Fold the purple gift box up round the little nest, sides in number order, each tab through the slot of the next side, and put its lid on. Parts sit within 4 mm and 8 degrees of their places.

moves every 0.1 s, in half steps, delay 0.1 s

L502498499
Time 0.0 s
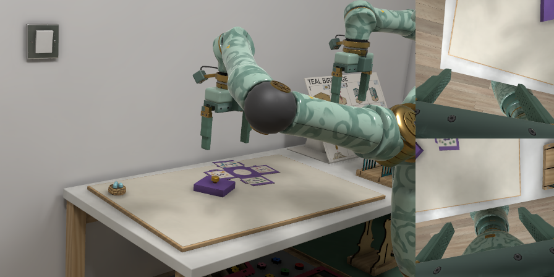C516 R598584655499600500575500567110e661536692 L516600588499600500575500566110e530563519

R502500499 B500504500
B501515500
B502528500
R494498494 B503537500
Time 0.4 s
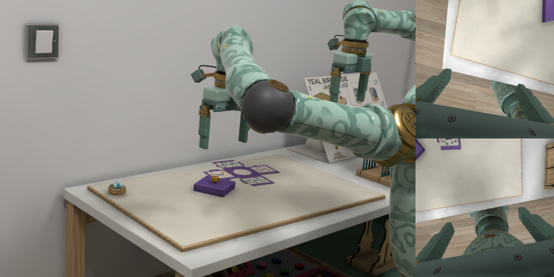C516 R594584652499600500575501567110e656536688 L511600585499600500575501566110e525563516

B503539501
L500500500 B502533500
B501522500
hold
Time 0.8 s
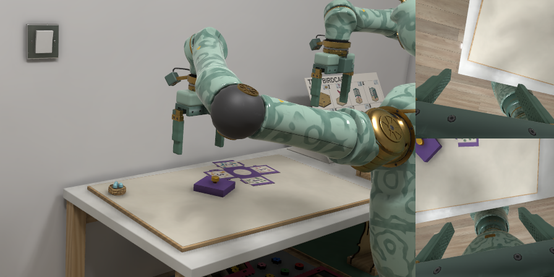C516 R582584642500600500575500567110e645536679 L499600576500600500575500566110e514563507

hold
hold
hold
hold
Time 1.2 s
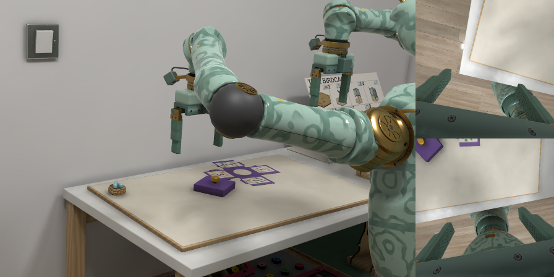C516 R582584643500600500575500567110e645536679 L499600576499600500575500566110e514563507

hold
hold
hold
hold
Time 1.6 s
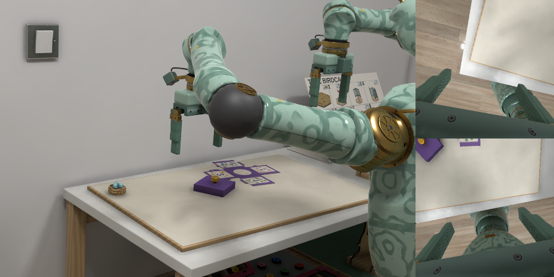C516 R582584643500600500575500567110e645536679 L499600576499600500575500566110e514563507

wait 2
R500500496498502501500
R495504489494504502500e498502501
R491506482489508502500e498502501
R488508477483512504500e497506502
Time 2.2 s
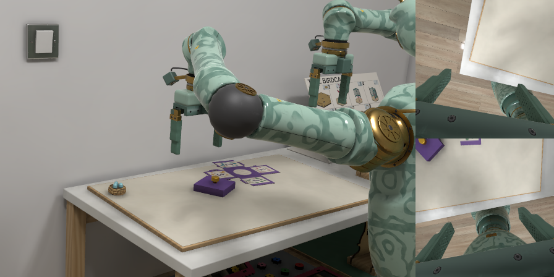C516 R581585641499600496577504564110e644537679 L499600576499600500575500566110e514563507

R485510469479516504500e498508504
R482510464473520503500e495508503
R478506457469522503500e493510504
R473504451463528502500e494512506
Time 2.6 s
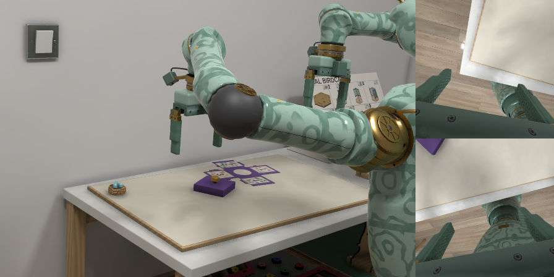C516 R577586634495598481584514553110e643538680 L499600576499600500575500566110e514563507

R467500445460536500500e493516507
R461494442454542498500e493516507
R454486442447548496500e495516508
R447478443441554493500e496518509
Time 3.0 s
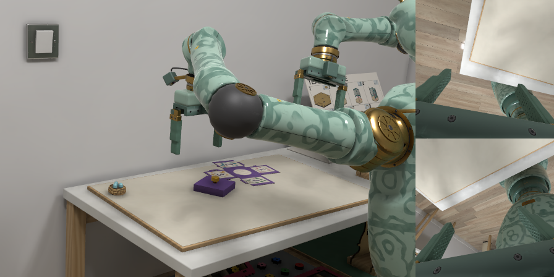C516 R570586622487588453594525522110e641541681 L499600576499600500575500566110e514563507

R437470450438560488500e494520509
R428462461432568482500e495522510
R419458478426572476500e492524510
R411456498420578471500e496526512
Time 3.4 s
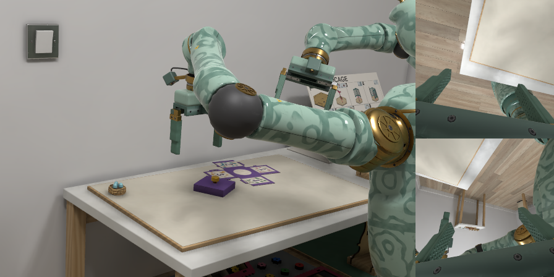C516 R556579612467561428594511467110e639545682 L499600576499600500575500566110e514563507

R404460521416580465500e495526510
R399468546414584462500e491526508
R398482574411588457500e494528509
R405500596410590455500e494526509
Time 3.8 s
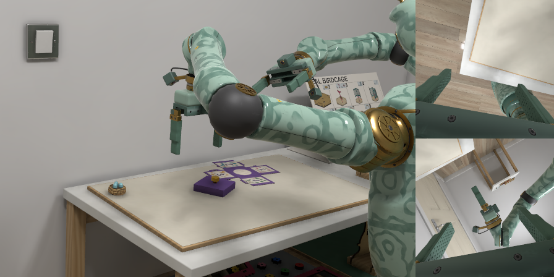C516 R535572619435529430555454430110e638550684 L499600576499600500575500566110e514563507

R416522610406590453500
R431540608402590451500
R452552585400584450500
R472558549401578452500
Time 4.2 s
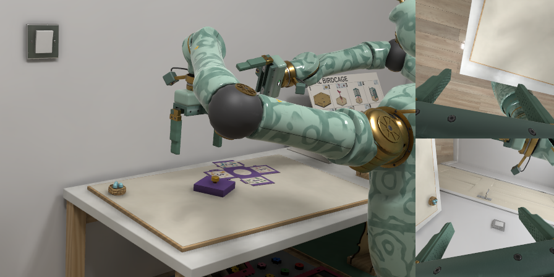C516 R518578640408521466490406469110e635554684 L499600576499600500575500566110e514563507

R489560512406570453500
R504566488411566453500
R520572475418566453500e466494472
R535576473426566455500e466490469
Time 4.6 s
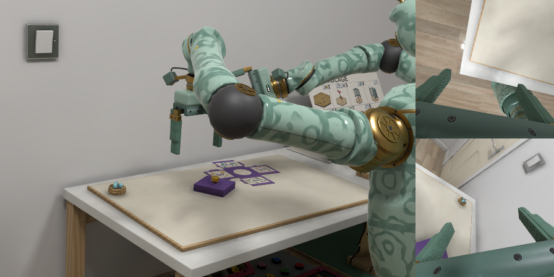C516 R516592642409541494461421547110e628554679 L499600576499600500575500566110e514563507

R544572479434568456500e470492472
R550570497441572459500e475502480
R549560521448576462500e480510487
R546550546454580468500e487522499
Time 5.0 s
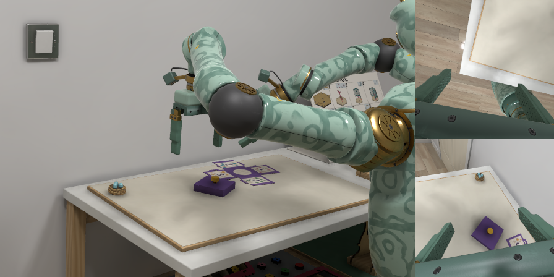C516 R525607640428568510481466592110e623555675 L499600576499600500575500566110e514563507

R542540566457584473500e496530509
R542536577462582477500e500536514
R544534581467578478500e505540518
R546534575470572479500e506538517
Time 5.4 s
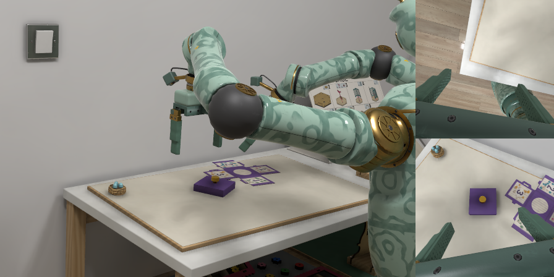C516 R534616654453586522535495593110e623562678 L499600576499600500575500566110e514563507

R546532565474566481500e508534516
R544526555479556482500e509530514
R541524543485546484500e504528510
R536520534487538487500e503522508
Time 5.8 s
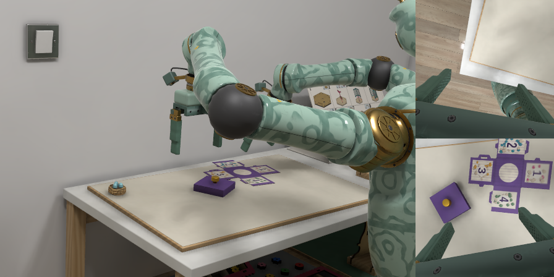C516 R544623668477595521573502568110e625569681 L499600576499600500575500566110e514563507

R529518527490530488500e504518507
R522512519492522491500e503516505
R515506509497514495500
R509502504499508498500
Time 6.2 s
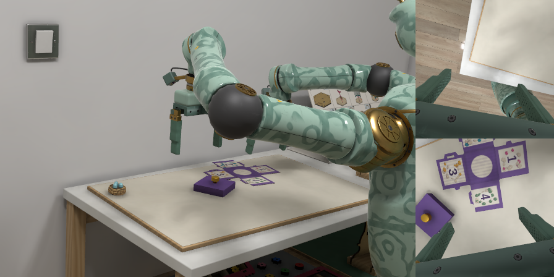C516 R549626673488598518586501552110e626572683 L499600576499600500575500566110e514563507

hold
hold
L490508514504504502466
L474518531508508505500
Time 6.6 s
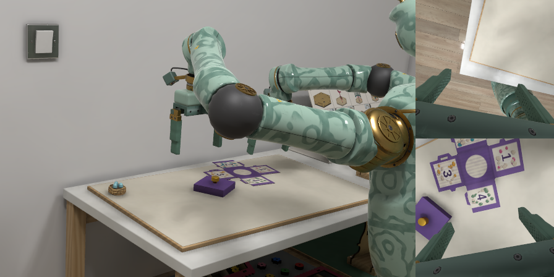C516 R550626673489598518587500550110e626572683 L499600576499600501575500566110e514563507

L453532553514514508500
L433546573521520510500
L423554587525522513500
L417558593526524514500
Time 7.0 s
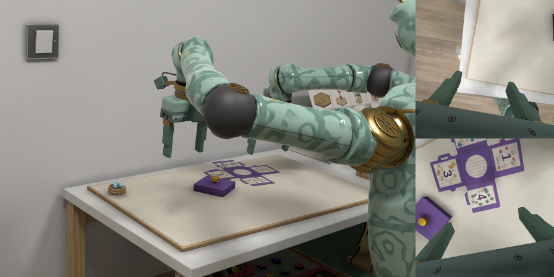C516 R550626673489598518587500550110e626572683 L486610592494599515584497555076e510565515

L415556594527526513500
L417556593527526513500e483518556
L418556595529524515500
L416554596527524516500
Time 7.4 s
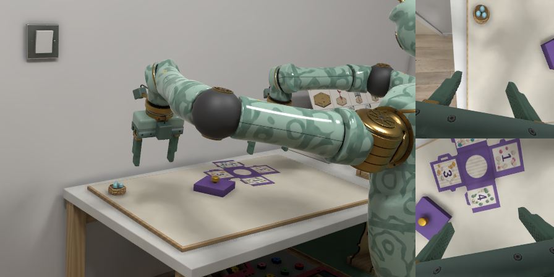C516 R550626673489598518587500550110e626572683 L468622613491593534593496537076e506570529

L420554591527524516500
L428548581526522514500
L446536560519514512500
L465522541513508509500
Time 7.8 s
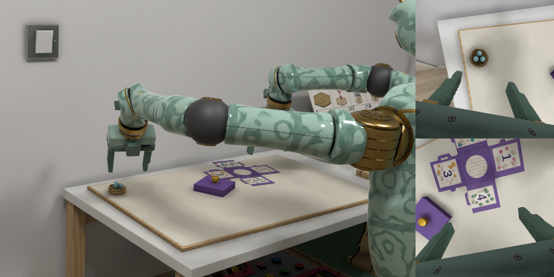C516 R550626673489598518587500550110e626572683 L454632629490586549597498522076e504579545

L482508521508504505500
hold
hold
hold
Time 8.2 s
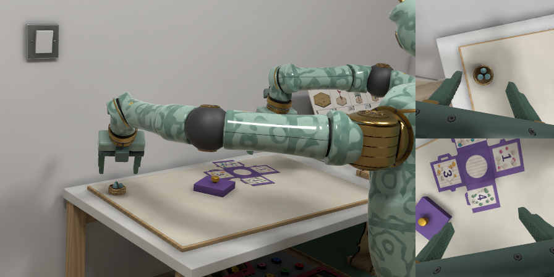C516 R550626673489598518587500550110e626572683 L451634633490584554598500520076e504581548

hold
hold
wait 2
R499518503500500500484 L501506509
R498542504 L497518518
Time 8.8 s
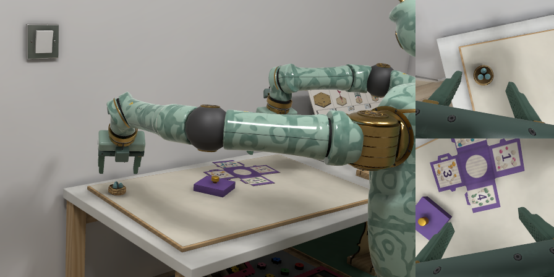C516 R550627673489598518587500550110e626573683 L451634633489584554598500520076e504582549

R497574507501498497500 L496536524498500501500
R495594508 L496548527
R497588507 L497550518
R499568506 L500544507
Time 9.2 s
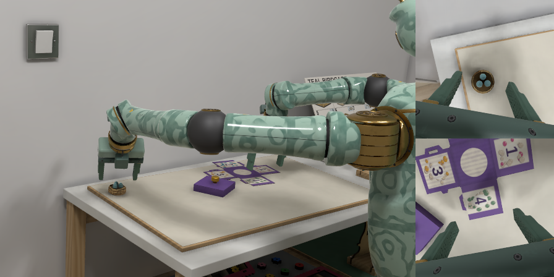C516 R549644675491598518586499551094e624584682 L450643638489584553598500520076e506587557

R499540503 L501528502
R500518500 L500514500
R502508499 L501506497
hold
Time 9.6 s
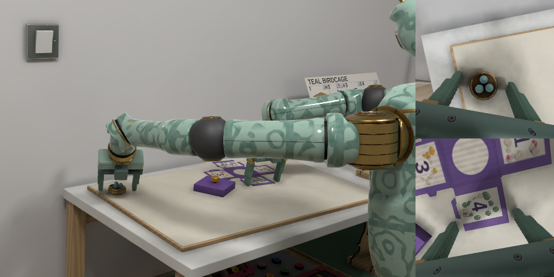C516 R548651676489598518586500551094e624587682 L450648639489584553598500520076e507590559

hold
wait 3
L498498501
hold
hold
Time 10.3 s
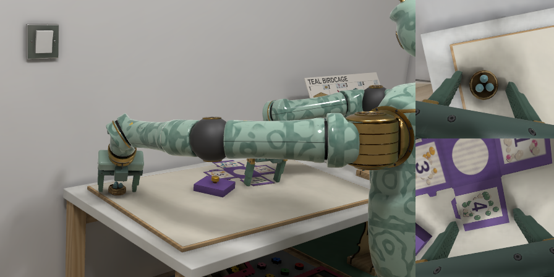C516 R548651676489598518586501550094e624587682 L450648639489584553598500520076e507590559

L500500500
hold
hold
R503508501501500497479 L500500500500500500466
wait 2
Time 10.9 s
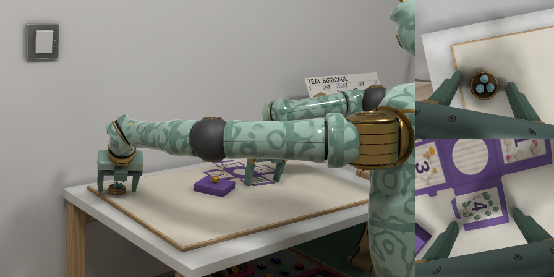C516 R548651675489598518586500550076e624587682 L450648638489584553598500520046e507590559

hold
R504506500501498497500 L501494502
R509504499501496497500 L503486501
R523502499501490497500 L515472505e494476483
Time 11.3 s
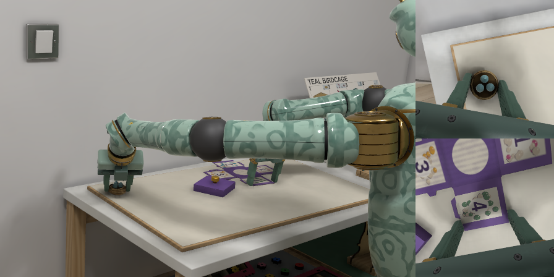C516 R549651675489598517586501552076e625587682 L450647639489584553598500520045e507589558

R541500498501480497500 L535460511e491464470
R557500497501470497500 L562454520500504500500e492460465
R569500497500464500500 L591456528502510499500e494462464
R576500497499460498500 L611464533502520499500e496470474
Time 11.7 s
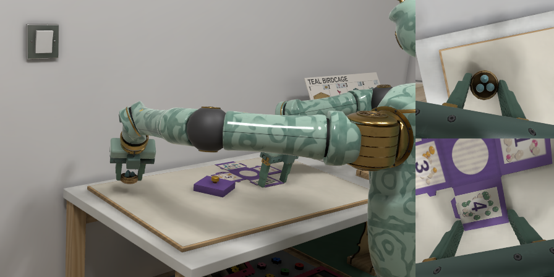C516 R559651675485598515574500568076e636587689 L463638643490584554599500517045e505581551

R577498498499458498500 L621478534499536498500e499484491
R575498499499456498500 L625490537499550498500e502498506
R574498500499456498500 L628496537500562500500e503508519
R575498502499454498500 L630498536502566499500e504512528
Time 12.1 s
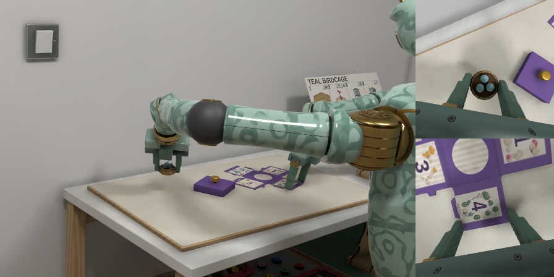C516 R576650675482598510548500588076e653589696 L489636650508584553599501483045e505579552

R575498507499450498500 L631500535501568497500
R576500508499448498500 L631500535499568498500
R574498508500446500500 L627498533499568498500
R567498509500446500500 L628498530501568497500
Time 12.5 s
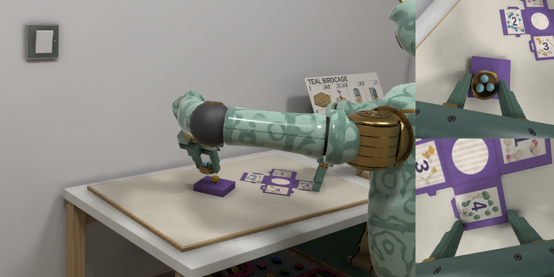C516 R594650677479598502506499600076e672591698 L520636658536584540574500433045e507583562

R560500509499450498500 L625498529502566499500e526508574
R546502506497462499500 L623502529500564500500e534504580
R529504505500476500500 L620500528500562500500e542506585
R515502502500486500500 L616504526499554498500e547510581
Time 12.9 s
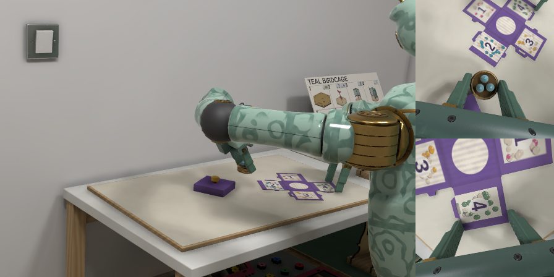C516 R602651678480598497482500598076e683591698 L544636663550584521539500408045e514584579

L604508526499540498500e546510568
L594516525500524500500
L586522524500510500500
L582522524
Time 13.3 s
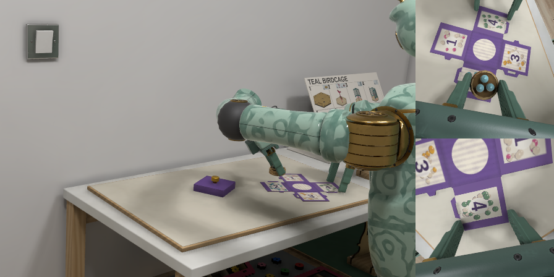C516 R602651679480598496480500598076e684591698 L567640670553584510519499402045e523587592

L573522522502500499500
L561518518
L544512513
L523506507
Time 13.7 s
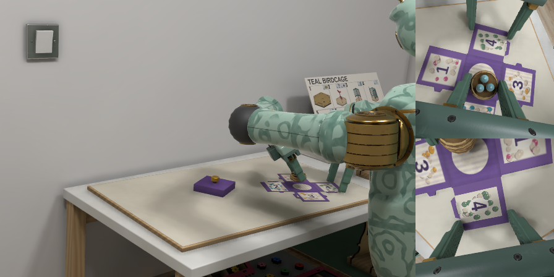C516 R602651679480598496480500598076e684591698 L578643673554584510519500402045e529590597

L508502502
hold
hold
R500502500500500500510
hold
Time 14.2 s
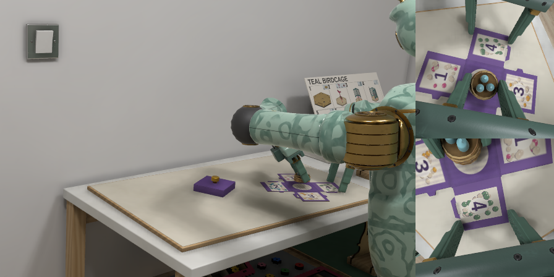C516 R603651678480598496480500598084e684591698 L579644673554584511519500402045e530590598

hold
hold
R499498498 L503502501
R500494500 L503508501
R500486500 L503514501e505500504
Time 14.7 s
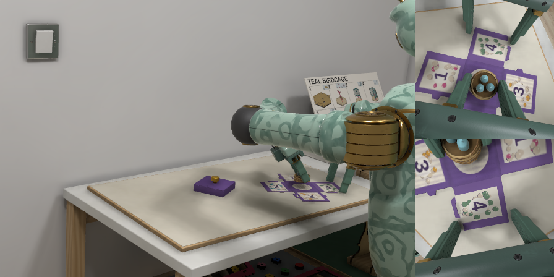C516 R602651678480598496480500598086e684591698 L579644673554584510519500402045e530591598

R499478498 L503518501
R499476498 L501516502501500502500
R499482498 L501512502
R500488500 L501506502
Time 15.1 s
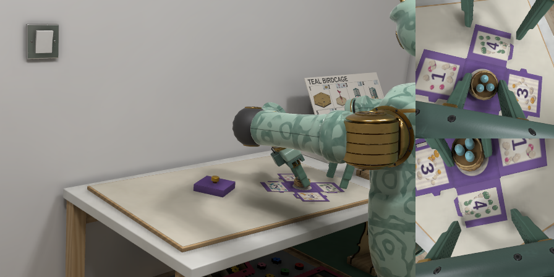C516 R602646678480598496480500598086e684589698 L579648674553584511519500402045e531592599

hold
hold
hold
R500500500500500500464 L502500499500500500540
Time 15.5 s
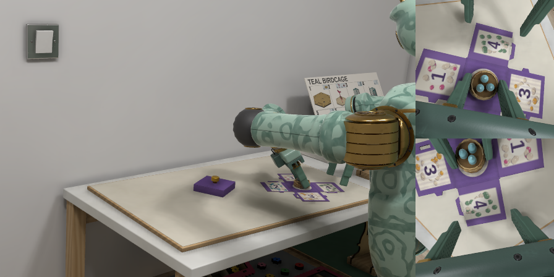C516 R602646679480598496480500598085e684588698 L579648674553584511519500402045e531592599

L502500499500500500540
L502500499500500500540
L502500499500500500540
L502500499500500500540
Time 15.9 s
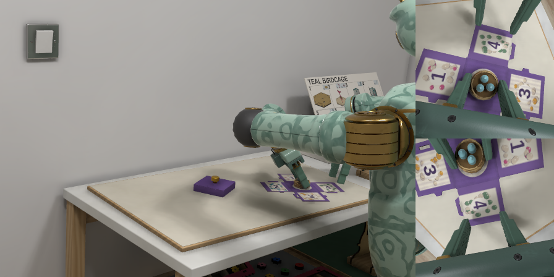C516 R602646679480598496480500598050e684589698 L579648674553584511520500402078e531592599

L502500499500500500528
hold
hold
R496498505 L496496498
R485496517501500497500 L489494498
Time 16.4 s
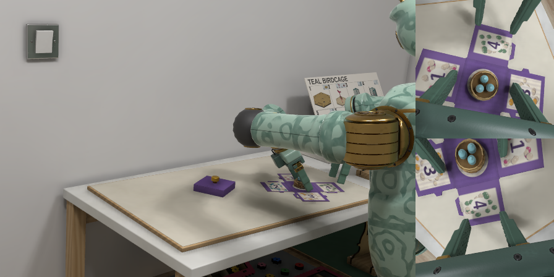C516 R602646679480598496480500598050e684588698 L579648674553584511520500402090e531592599

R468496535503500493500 L475492494499500503500
R450496556504500491500 L461490491499500506500
R438494570504500488500 L446490489496500512500
R431490577506500487500 L435496487495500522500
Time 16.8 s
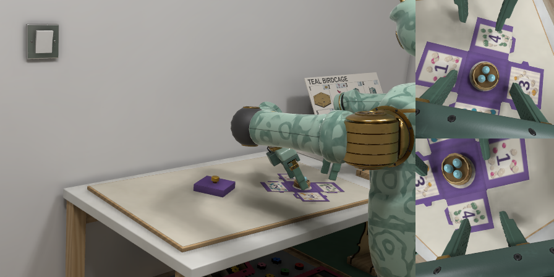C516 R594645688486599497480500598050e672587699 L573647673551586510520500402090e528590597

R428492581506500487500 L429502486494502532500
R427492582506502487500 L428506484493502538500
R434498575506502487500 L438506488494500535500
R449506558506500491500 L456504490494500525500
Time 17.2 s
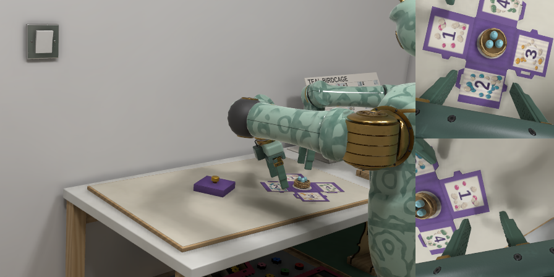C516 R578643705496600500480499598050e650586695 L558647670529595506519500402090e527584596

R467514538504500495500 L475502494497500514500e503482505
R484516520503500498500 Le503488505
R494512509 L500498500499500503500
R499506503
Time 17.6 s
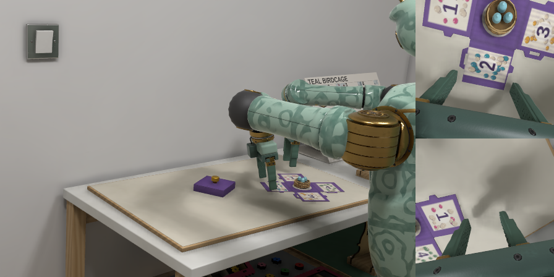C516 R572646712500600502480499598050e642588692 L553648669521598504519500402090e528581597

L502500499
hold
hold
hold
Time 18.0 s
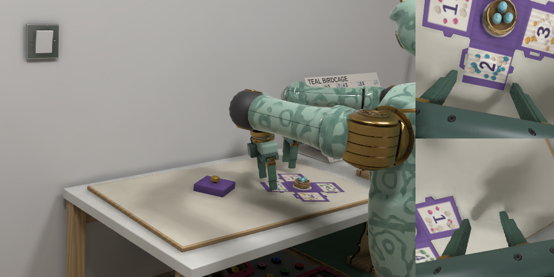C516 R572647713500600502480498598050e642588692 L553648669520598504519500402090e528581597

hold
R501496497 L503500498
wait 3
R500504500 L500504500
R502510499 L502512499
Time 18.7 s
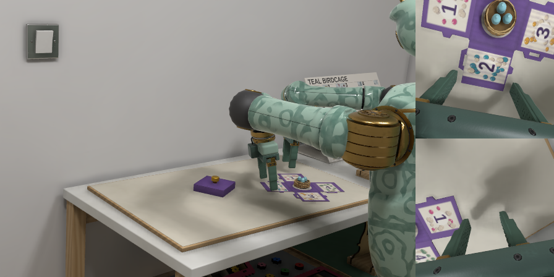C516 R572647712500600502480498598050e642588692 L553648669520598504519500402090e528582597

R501516497 L502514499
R501518497 L502512499
R501514497
R501512497500502500500
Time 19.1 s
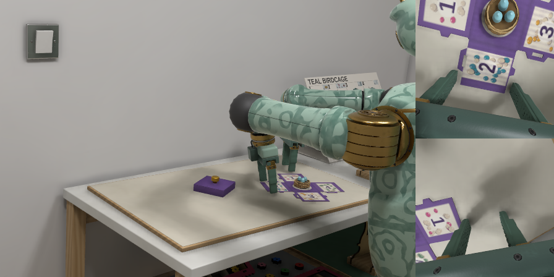C516 R572651712500600502480498598050e642590692 L554650669520598504519500402090e528583597

hold
hold
L502506499500502500483
hold
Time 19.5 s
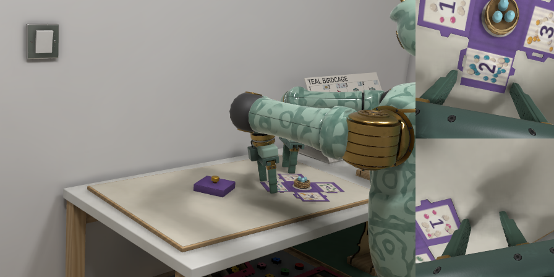C516 R572651712500600502481498598050e642590692 L554650669520598504519500402089e528583597

hold
hold
R501504497 L500506500500500500496
R501504494
R502502489
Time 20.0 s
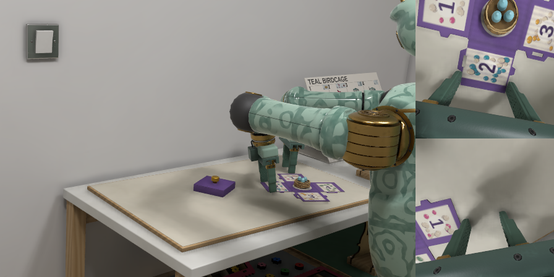C516 R572651712500600502481498598050e642590692 L554650669520598504518500402076e528583597

R503502486
R503502486
R502496489
R500492493
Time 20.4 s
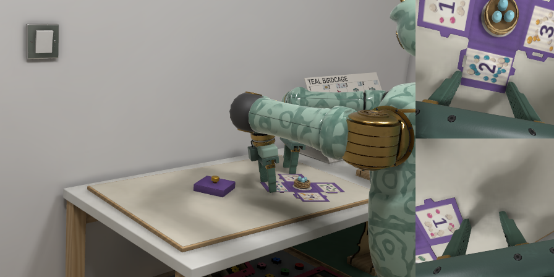C516 R573651710500600503481497598050e644590693 L554650669520598504517500402076e528583597

R498482494
R497474492
R499464487
R500456481498500501500
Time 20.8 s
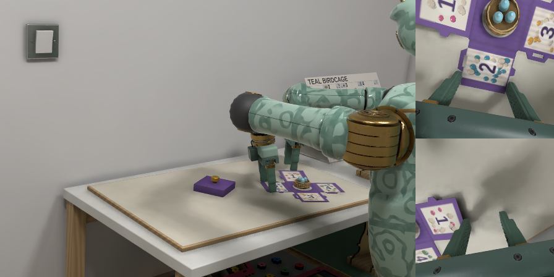C516 R573646709500600503481497598050e644587693 L554650669520598504518500402076e528583597

R504454469
R505452456
R509458440
R510466430497500502500
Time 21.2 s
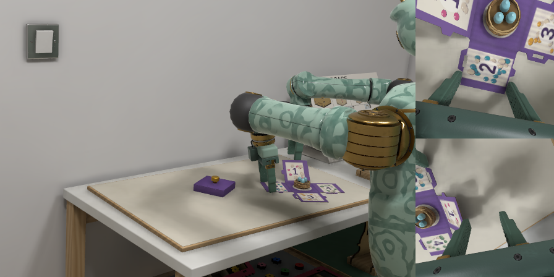C516 R575635698499600503480497598050e647581695 L554650669520598504518500402076e528583597

R509466447496500512500
R506468472494500525500
R501504497492500531500
R499548513492498531500
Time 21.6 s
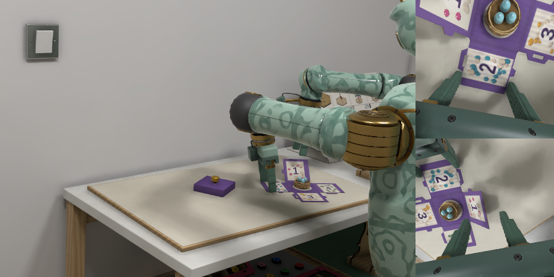C516 R576634694482598498481498598050e657582697 L554650669520598504518500402076e528583597

R499572513493498530500
R500566500495500529500
R505528478492500529500
R508484460491500527500
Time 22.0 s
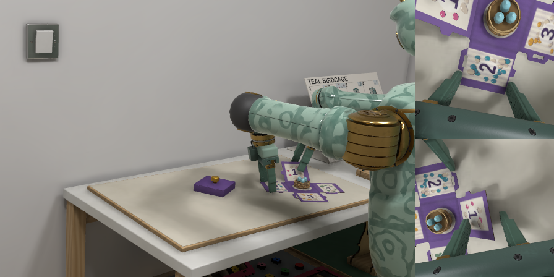C516 R576644693463593494480499598050e669595698 L554650669520598504518500402076e528583597

R510462449493500523500
R509462447495500518500
R506476465495500510500
hold
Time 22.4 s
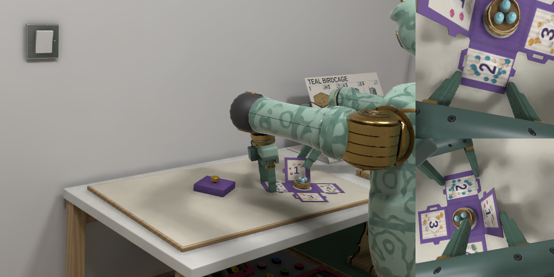C516 R578636684451587491481500598050e677595698 L554650669520598504518500402076e528583597

hold
hold
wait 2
R500502500
hold
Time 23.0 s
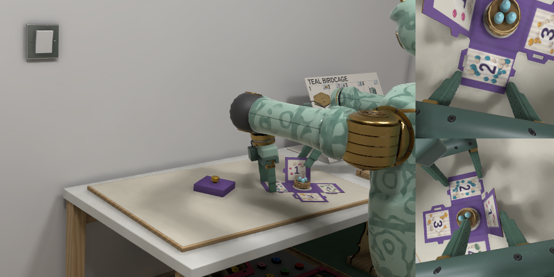C516 R578636684451587490481500598050e677595697 L554650669520598504518500402076e528583597

hold
hold
R501500497500504500460
R501500494500506500460
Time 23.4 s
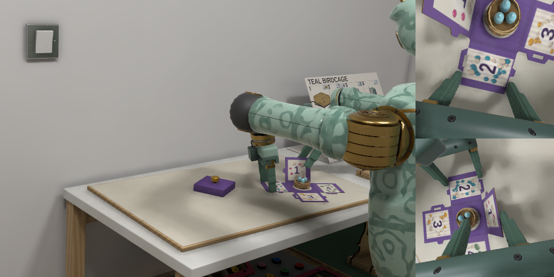C516 R578637683451587491482500598039e677595697 L554650669520598504518500402076e528583597

R501500494500504500461
hold
hold
L502506499499498498510
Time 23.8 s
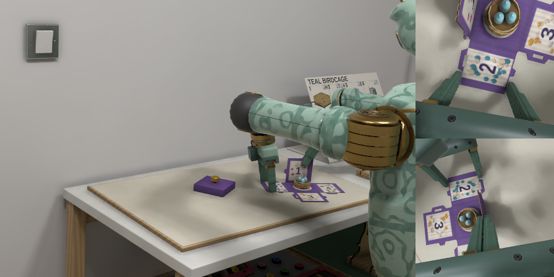C516 R578637683451587492484500599000e677595698 L554650669520598504518500402076e528583597

L502506499499498498508
hold
L500506500500500500500
L499504498
L493500497499502506500
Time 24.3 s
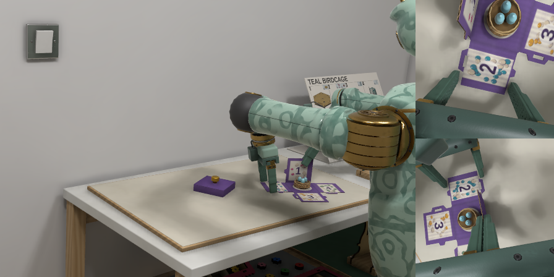C516 R578637683451587491484500599000e677595698 L554650669520598504519500402084e528583597

L486496497497502514500
L471496495496502527500
L460498492494504535500
L468504494496504527500
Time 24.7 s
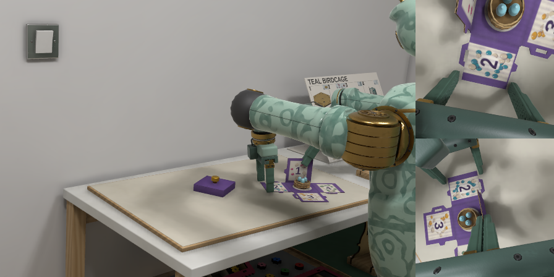C516 R578637683451587491484501599000e677595698 L549650668507600501517500401084e530579599

L486508497497502514500
L497506499
hold
hold
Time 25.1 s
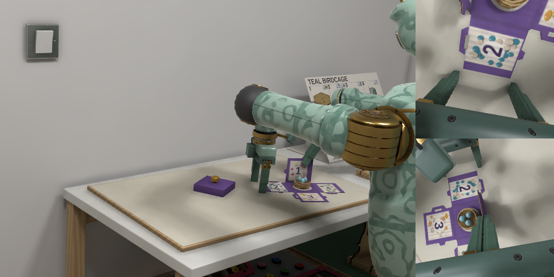C516 R578637683451587491484500599000e677595698 L546651668497600500516500401084e531579600

L501504497500500500460
L501504497500500500460
L500504500499500498468
hold
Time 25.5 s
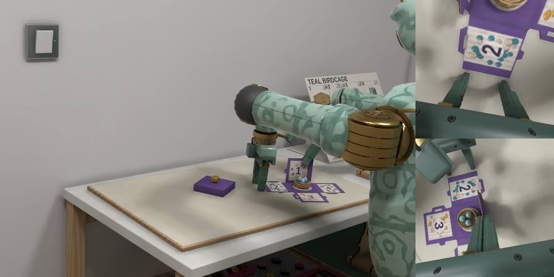C516 R578637683451587491484500599000e677595697 L546651668497600500515500401035e531579599

L501504502
L507504503
L514502503
L519502504500500500500
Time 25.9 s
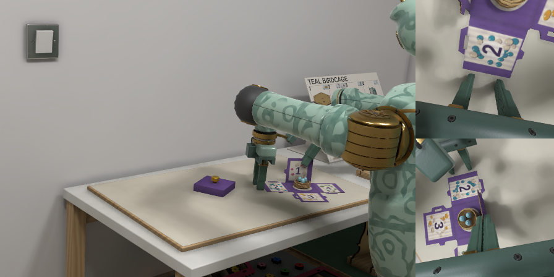C516 R578637683451587491483500599000e677595698 L547651668497600499516500401036e531579600

L521500503
L517496501
L513492501
L511482502
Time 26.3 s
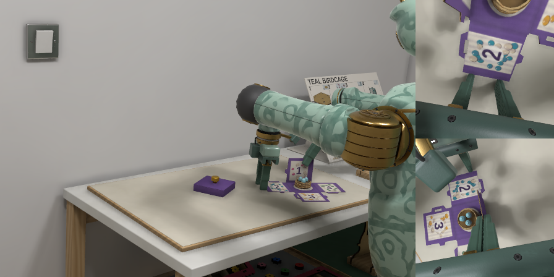C516 R579637683452587491483500599000e677594698 L548651668496600499516500401036e532578601

L513476501
R496502498 L515468502
L518464503
L524460504
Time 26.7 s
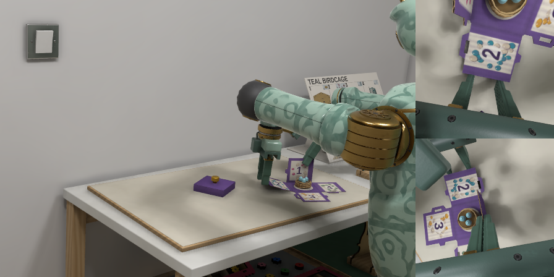C516 R579637683452587492483500599000e677594698 L550645668496600499516500401036e532575601

L531460504
L542464506
L552474507e523476514
L553484509
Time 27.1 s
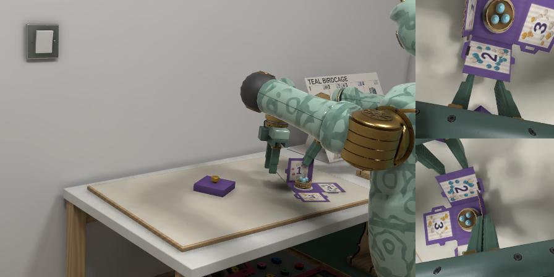C516 R578637683451587492483500599000e677595698 L556637669497600499516500401036e536569603

L545492507
L534496505
L521498503
L514498500
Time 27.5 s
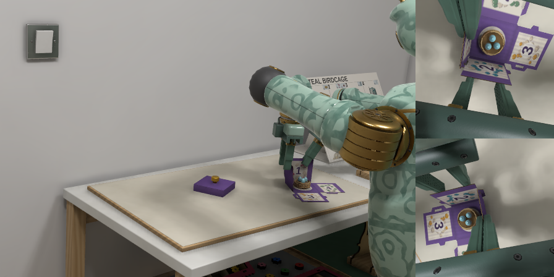C516 R578637683451587491483500599000e677595698 L565636671497600499515500401036e539568605

L510498501
hold
hold
hold
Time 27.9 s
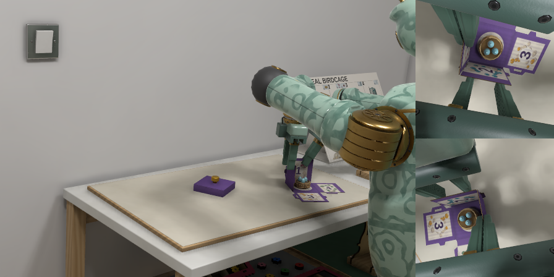C516 R578637683451587491484500599000e677595698 L566636671497600499515500401035e540568606

L497500492501500497488
L493502481
L489506460501500497500
L495510439502500496500
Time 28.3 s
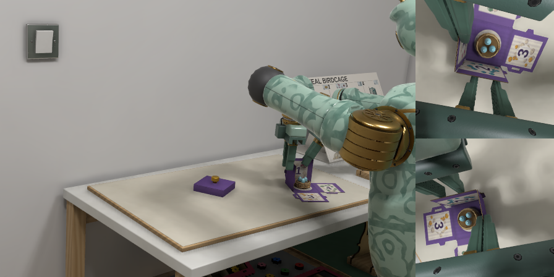C516 R578637683451587491484500599000e677595698 L565637667498600500516500401023e536568602

L508516419
L521522411499500498500
L540526413e476488473
L551530420496500498500e490492488
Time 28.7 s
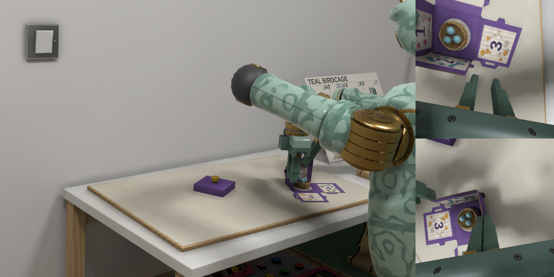C516 R578637683451587491484500599000e677595698 L569641649500600501516501401023e527566594

L558534435494500499500
L556536450
L545532467
L526526481
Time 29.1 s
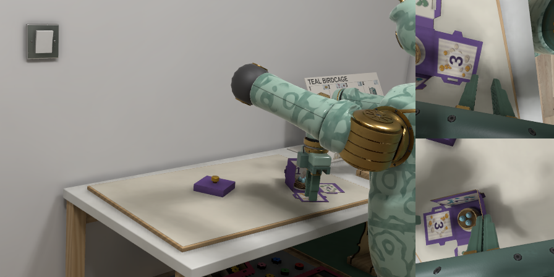C516 R578637683451587491484500599000e677595698 L580649638500600499516499401023e528567596

L511520491
L503512498
hold
L500504500
hold
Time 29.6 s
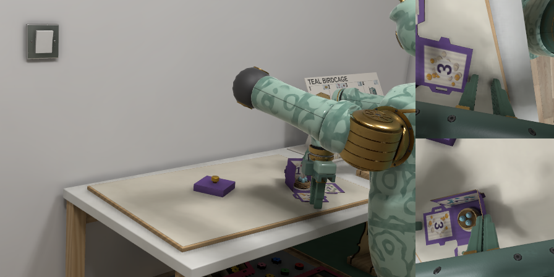C516 R578637683451587492484500599000e677595698 L581651637500600499516499401023e529568597

hold
L499504506497500499500
L499502510
L498502515
L498502515
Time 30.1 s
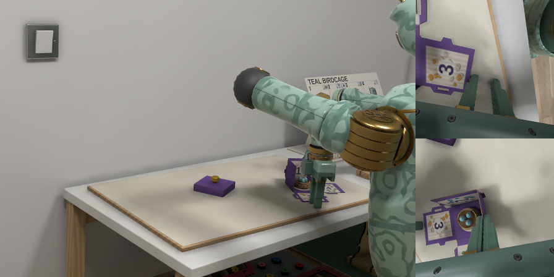C516 R578637683451587492484500599000e677595698 L581651639500600497516497401023e529569597

L498498511
L498492508502500499500
R501500497500500500500 L500482507502500492500
L499474506504500483500
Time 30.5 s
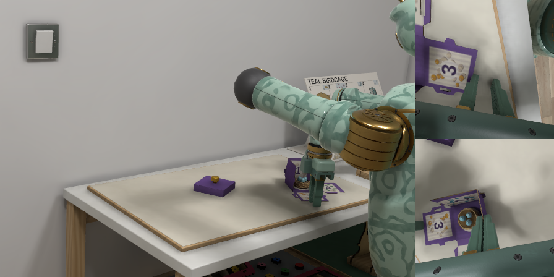C516 R578637684451587493484499599000e677595698 L581650640502600497516497401023e529569597

L498468508506498475500
L499462513507498470500
L497458521509498466500
L495456529508500464500
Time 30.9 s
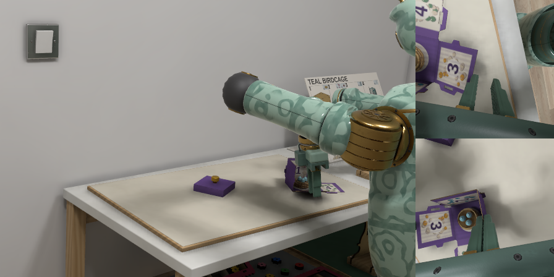C516 R578637683450587493484499599000e677595698 L581642642523597501516497401023e521572589

L491462541507498467500
L488470552507498470500
L488480552504498473500
L493486545503498479500
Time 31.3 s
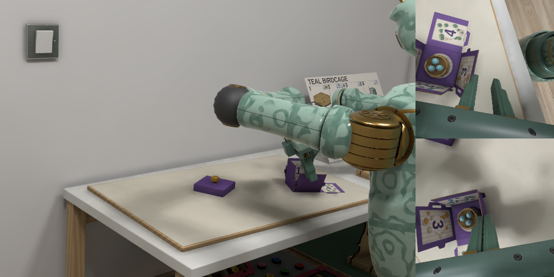C516 R578637683451587492484500599000e677595698 L579635653547588505516497401023e519579586

L494490532502500489500
L497494521502500496500
L499498513
L499500510
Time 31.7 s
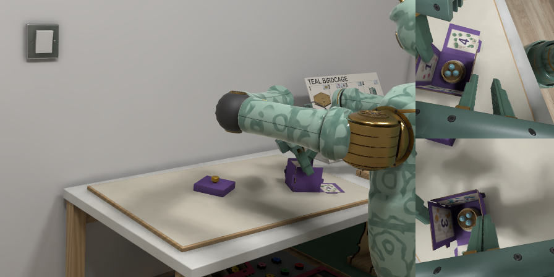C516 R578637683451587492484500599000e677595698 L578634657550586506516497401023e520581588

L499500506
hold
hold
R499500498500500500536
hold
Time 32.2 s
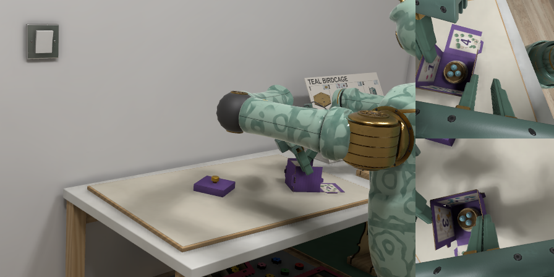C516 R578637683451587492484500599000e677595698 L578634658550586506515497401023e520581589

hold
hold
R504498500 L502498499
R513500501499500498500 L502492496
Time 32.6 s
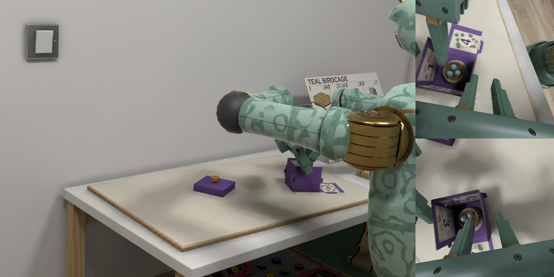C516 R578637683451587492484500599037e677595698 L578634658550587506516498401023e520581589

R528502503500500496500 L501486494
R554504506503500486500 L500480500
R576508504504500476500 L501476509503500501500
R588522496505500463500 L497486521
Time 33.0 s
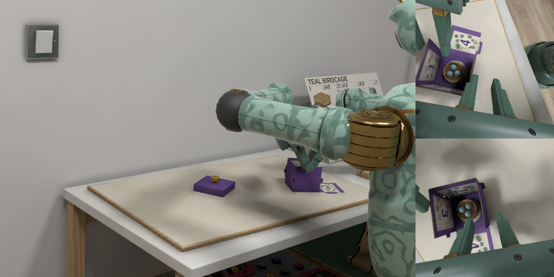C516 R586638684457590493484500599037e683592697 L578631658550587506516498401023e520579589

R591534487507500451500 L495502529503500501500
R583542478509500447500 L496522524
R570544472508498450500 L497532514e508514509
R547538477505498463500 L499530506
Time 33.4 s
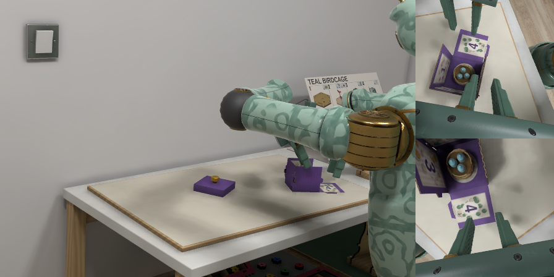C516 R606647680493600499484500599037e680589698 L577634663550586507516499401023e523582592

R527530487503500479500 L500520500
R513520494 L502510499
R505512497501500497500
hold
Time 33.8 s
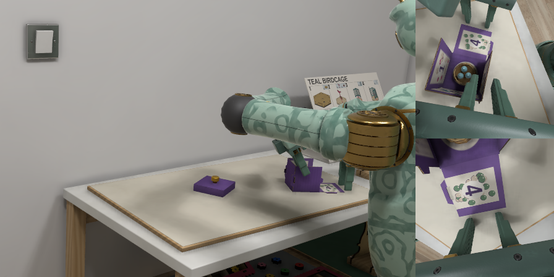C516 R609651679502600500484500599037e678589698 L577637664550587507516499401023e523583592

hold
R502504499499500498500
hold
L502500499501500502476
hold
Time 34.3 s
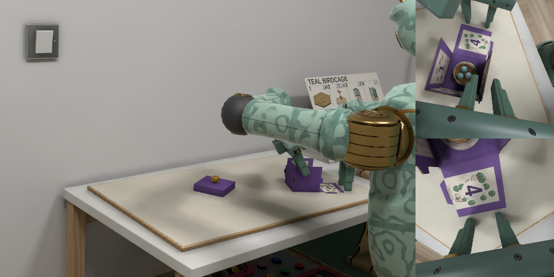C516 R609651679502600501484500599037e678589698 L577637663549587508516500401001e523583592

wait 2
R501504497 L500498500
R494504499
R487504499
R482504497
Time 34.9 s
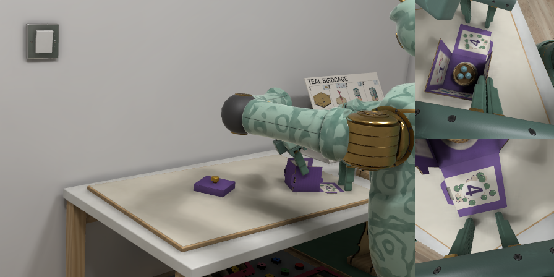C516 R609651679503600501484500599037e676589698 L578637663549587508516500401000e523583592

R481502496
R486498497
R489492498 L503500501501500497500
R491484496
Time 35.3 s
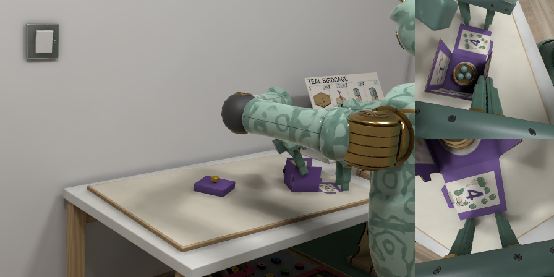C516 R606651678504600501484500599036e674589699 L576637663548587508516500401000e523582592

R492474495
R491468496
R486462497
R479458497
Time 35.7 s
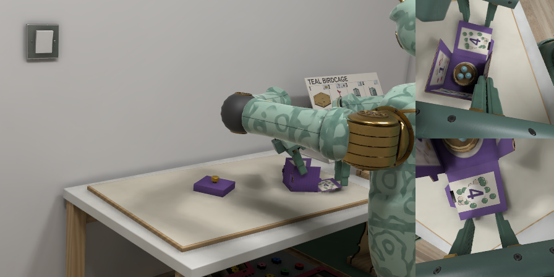C516 R605645678504600501484500599037e673585699 L576637663548588508516500401000e523582592

R471458495
R460466492
R450476492
R450486492
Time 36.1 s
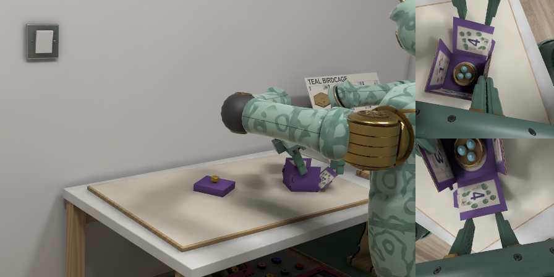C516 R599638677503600500483500599037e665581699 L577637663548587508516500401000e523583592

R457492492501502502500
R468496494
R478498495
R486498497 L502498499
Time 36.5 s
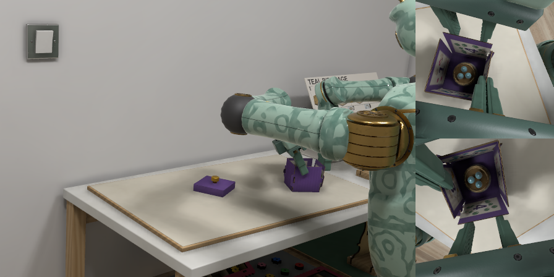C516 R591636676503600500484500599037e658580698 L577637664549587508516500401000e523583592

R492498498
R494498499
hold
R499500498
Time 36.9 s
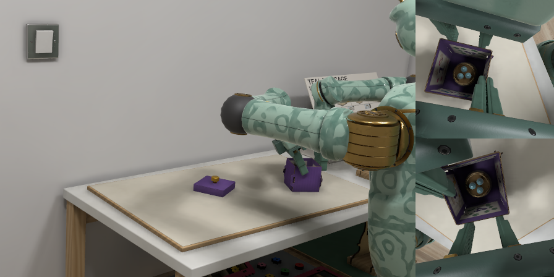C516 R589636676503600501484500599037e656580697 L577637663549587508516500401000e523583592

hold
L504498500500500500524
hold
hold
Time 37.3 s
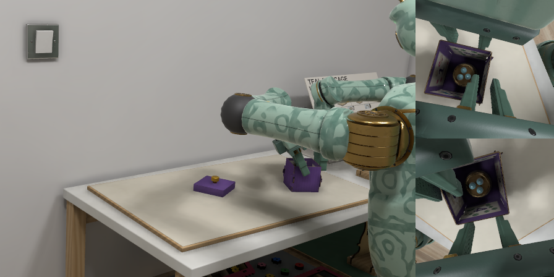C516 R589636675503600500484500599037e656580697 L577637664549587508516500401024e523583592

hold
R502498499
R512494500 L499490498
R525490503499500503500 L496478498500502500500
R549480507498500508500 L483466496502506503500
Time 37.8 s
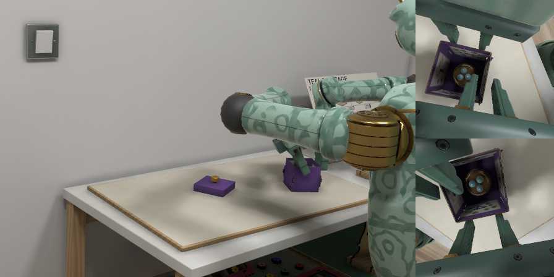C516 R591635676502600500484500599037e659579698 L577635663549587508516500401024e523582592

R570470510497500514500 L466462495503510508500
R587460511497500521500 L434466490502520515500
R592460510496500527500 L404476483505532523500
R575468509495500522500 L383488480507540529500
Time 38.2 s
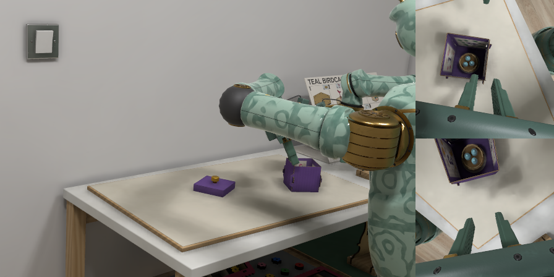C516 R608628678487599498484500599037e685579698 L563628661540591504501504400024e521577589

R551478506498500515500 L371496480506544532500e490478485
R524488501 L367504480504546533500e491488486
R507496500498500501500 L365510482505546535500e488500481
L369518481507544533500e485510481
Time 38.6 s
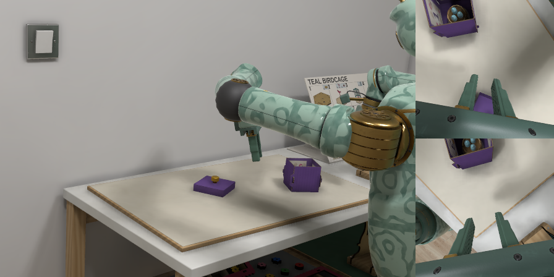C516 R615625679480598497484500599037e697579695 L535628658518598499467505406024e518575586

L382520482505540530500
L412514488505530523500
R502500499 L442510492504520517500
L469506496502510511500
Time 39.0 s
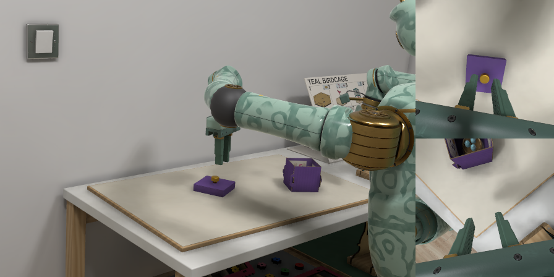C516 R615625679480598497484500599037e697579695 L515632655501600500445500416024e516577582

L492502498500504504500
hold
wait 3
R502498499
hold
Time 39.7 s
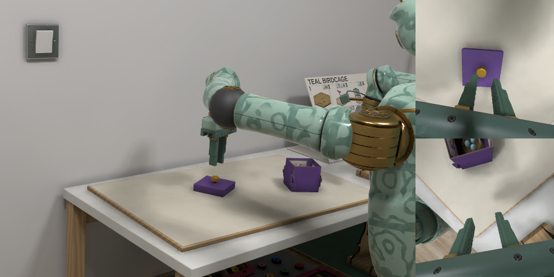C516 R615625679480598497484500599037e697579695 L515632655500600500445500417024e516578582

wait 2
L499516503500500500526
L500534507
L503550508
L503554508
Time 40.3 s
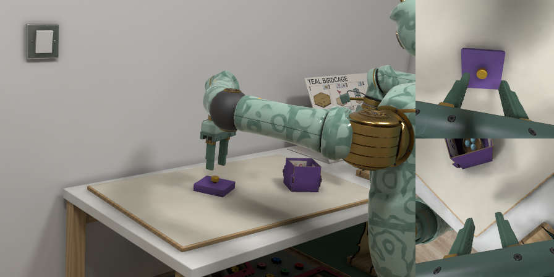C516 R615625679480598497484500599037e697579695 L515638656500600500445500417050e517582584

L500542504
L501522502
L502508499
hold
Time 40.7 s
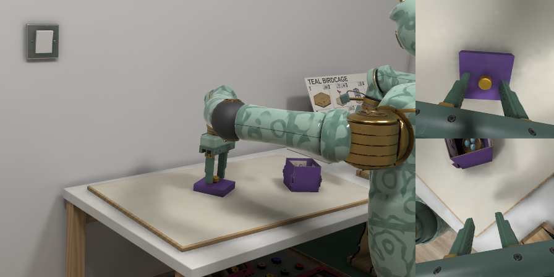C516 R615625679480598497484500599037e697579695 L515645657500600500445500417050e518585584

hold
hold
L500498500500500500468
hold
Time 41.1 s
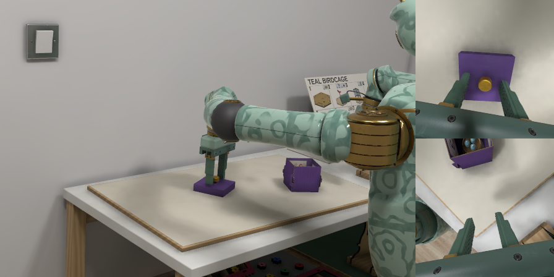C516 R615625679480598497484500599037e697579695 L515645657500600500445500417030e518585584

hold
hold
L502492499
L502482499
L513468501500496500500
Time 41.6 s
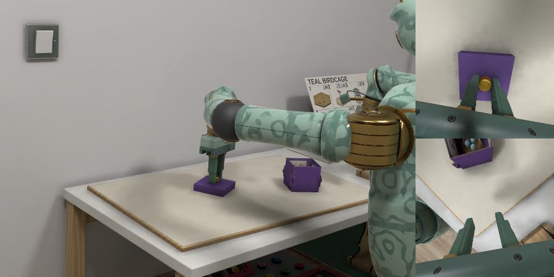C516 R615625679480598497484500599037e697579695 L515644657500600500445500417021e517585584

L531452508500492500500
R502498499 L556440514500486500500
L581438520500478500500e517448523
L595440523500474500500e525442529
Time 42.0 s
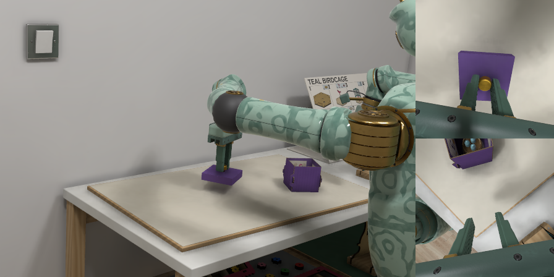C516 R615625679480598497484500599037e697579695 L526632660500600500454500411021e519576587

L602440526500472500500
L607448527499470498500
L611464529499468498500
L611480529500466500500
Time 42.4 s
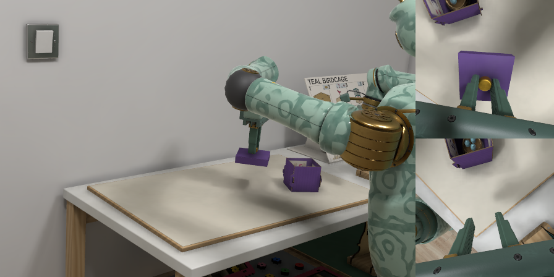C516 R615625679480598497484500599037e697579695 L546622665500600500472500404021e528566596

L615492529500466500500
L609500526502470499500
L593506524502476499500
L570508517502486499500
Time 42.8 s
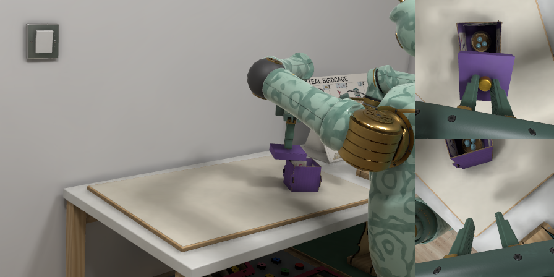C516 R615625679480598497484500599037e697579695 L569621671499600500495500400021e541563605

L545508512500494500500
L525504506
hold
hold
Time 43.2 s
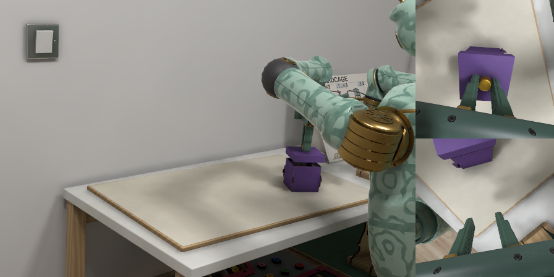C516 R615625679480598497484500599037e697579695 L578623673499600500500500400021e546564608

L499500498502500499500
hold
hold
L496504500
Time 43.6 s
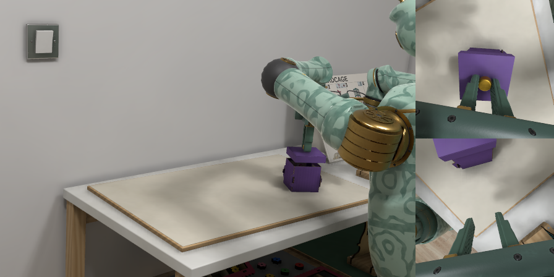C516 R615625679480598497484500599037e697579695 L578623673500600500500500400021e545564608

L492510503
L494516502e501502502
L500520500e501506502
L502522499
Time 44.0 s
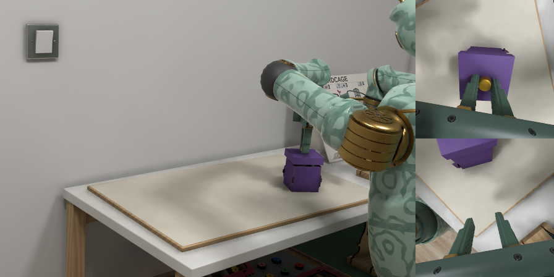C516 R615625679480598497484500599037e697579695 L577626674500600500500500400021e545565608

L502522499
L499520498
L499514498
L499508498
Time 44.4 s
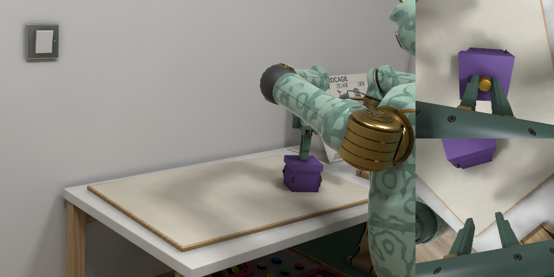C516 R615625679480598497484500599037e697579695 L577630674500600500500500400021e545568609

L502502499
hold
hold
L500500500500500500529
hold
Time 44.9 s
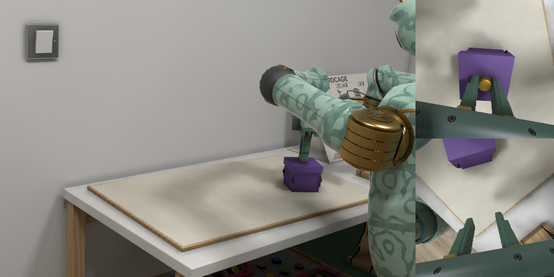C516 R615625679480598497484500599037e697579695 L577631674500600500500500400035e545568609

hold
hold
L501492497
L499482498
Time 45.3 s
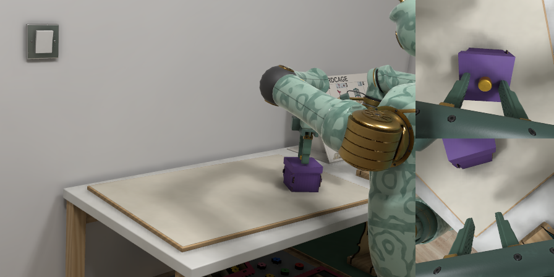C516 R615625679480598497484500599037e697579695 L577630673500600500500500400050e545568609

L486468497
L465458494
L439460489
L414470484
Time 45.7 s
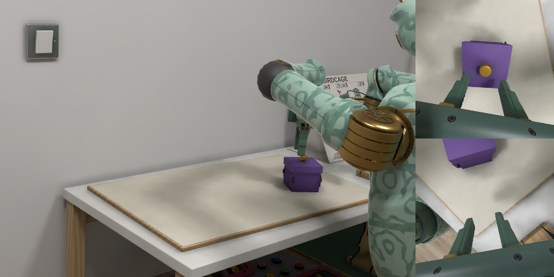C516 R615625679480598497484500599037e697579695 L570623672500600500500500400050e541564605

L412478485
L433486488
L461492491
hold
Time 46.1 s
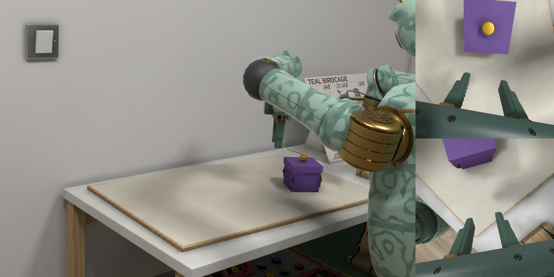C516 R615625679480598497484500599037e697579695 L555620670500600500500500400050e534564600

hold
hold
L500500500
hold
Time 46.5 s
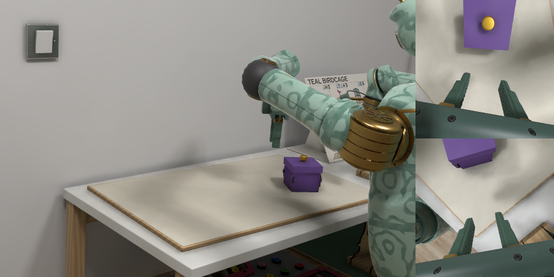C516 R615625679480598497484500599037e697579695 L555620670500600500500500400050e534564600

hold
hold
hold
hold
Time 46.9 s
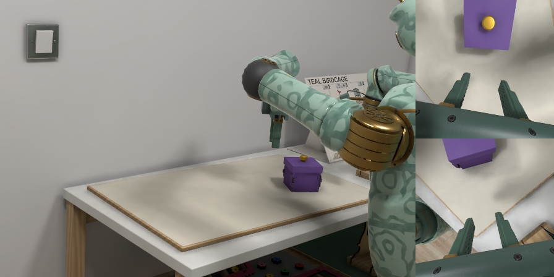C516 R615625679480598497484500599037e697579695 L555620670500600500500500400050e534564600

hold
hold
hold
hold
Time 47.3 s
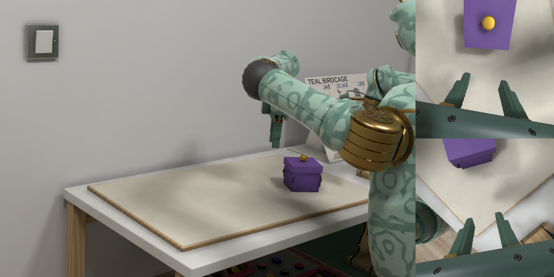C516 R615625679480598497484500599037e697579695 L555620670500600500500500400050e534564600

done
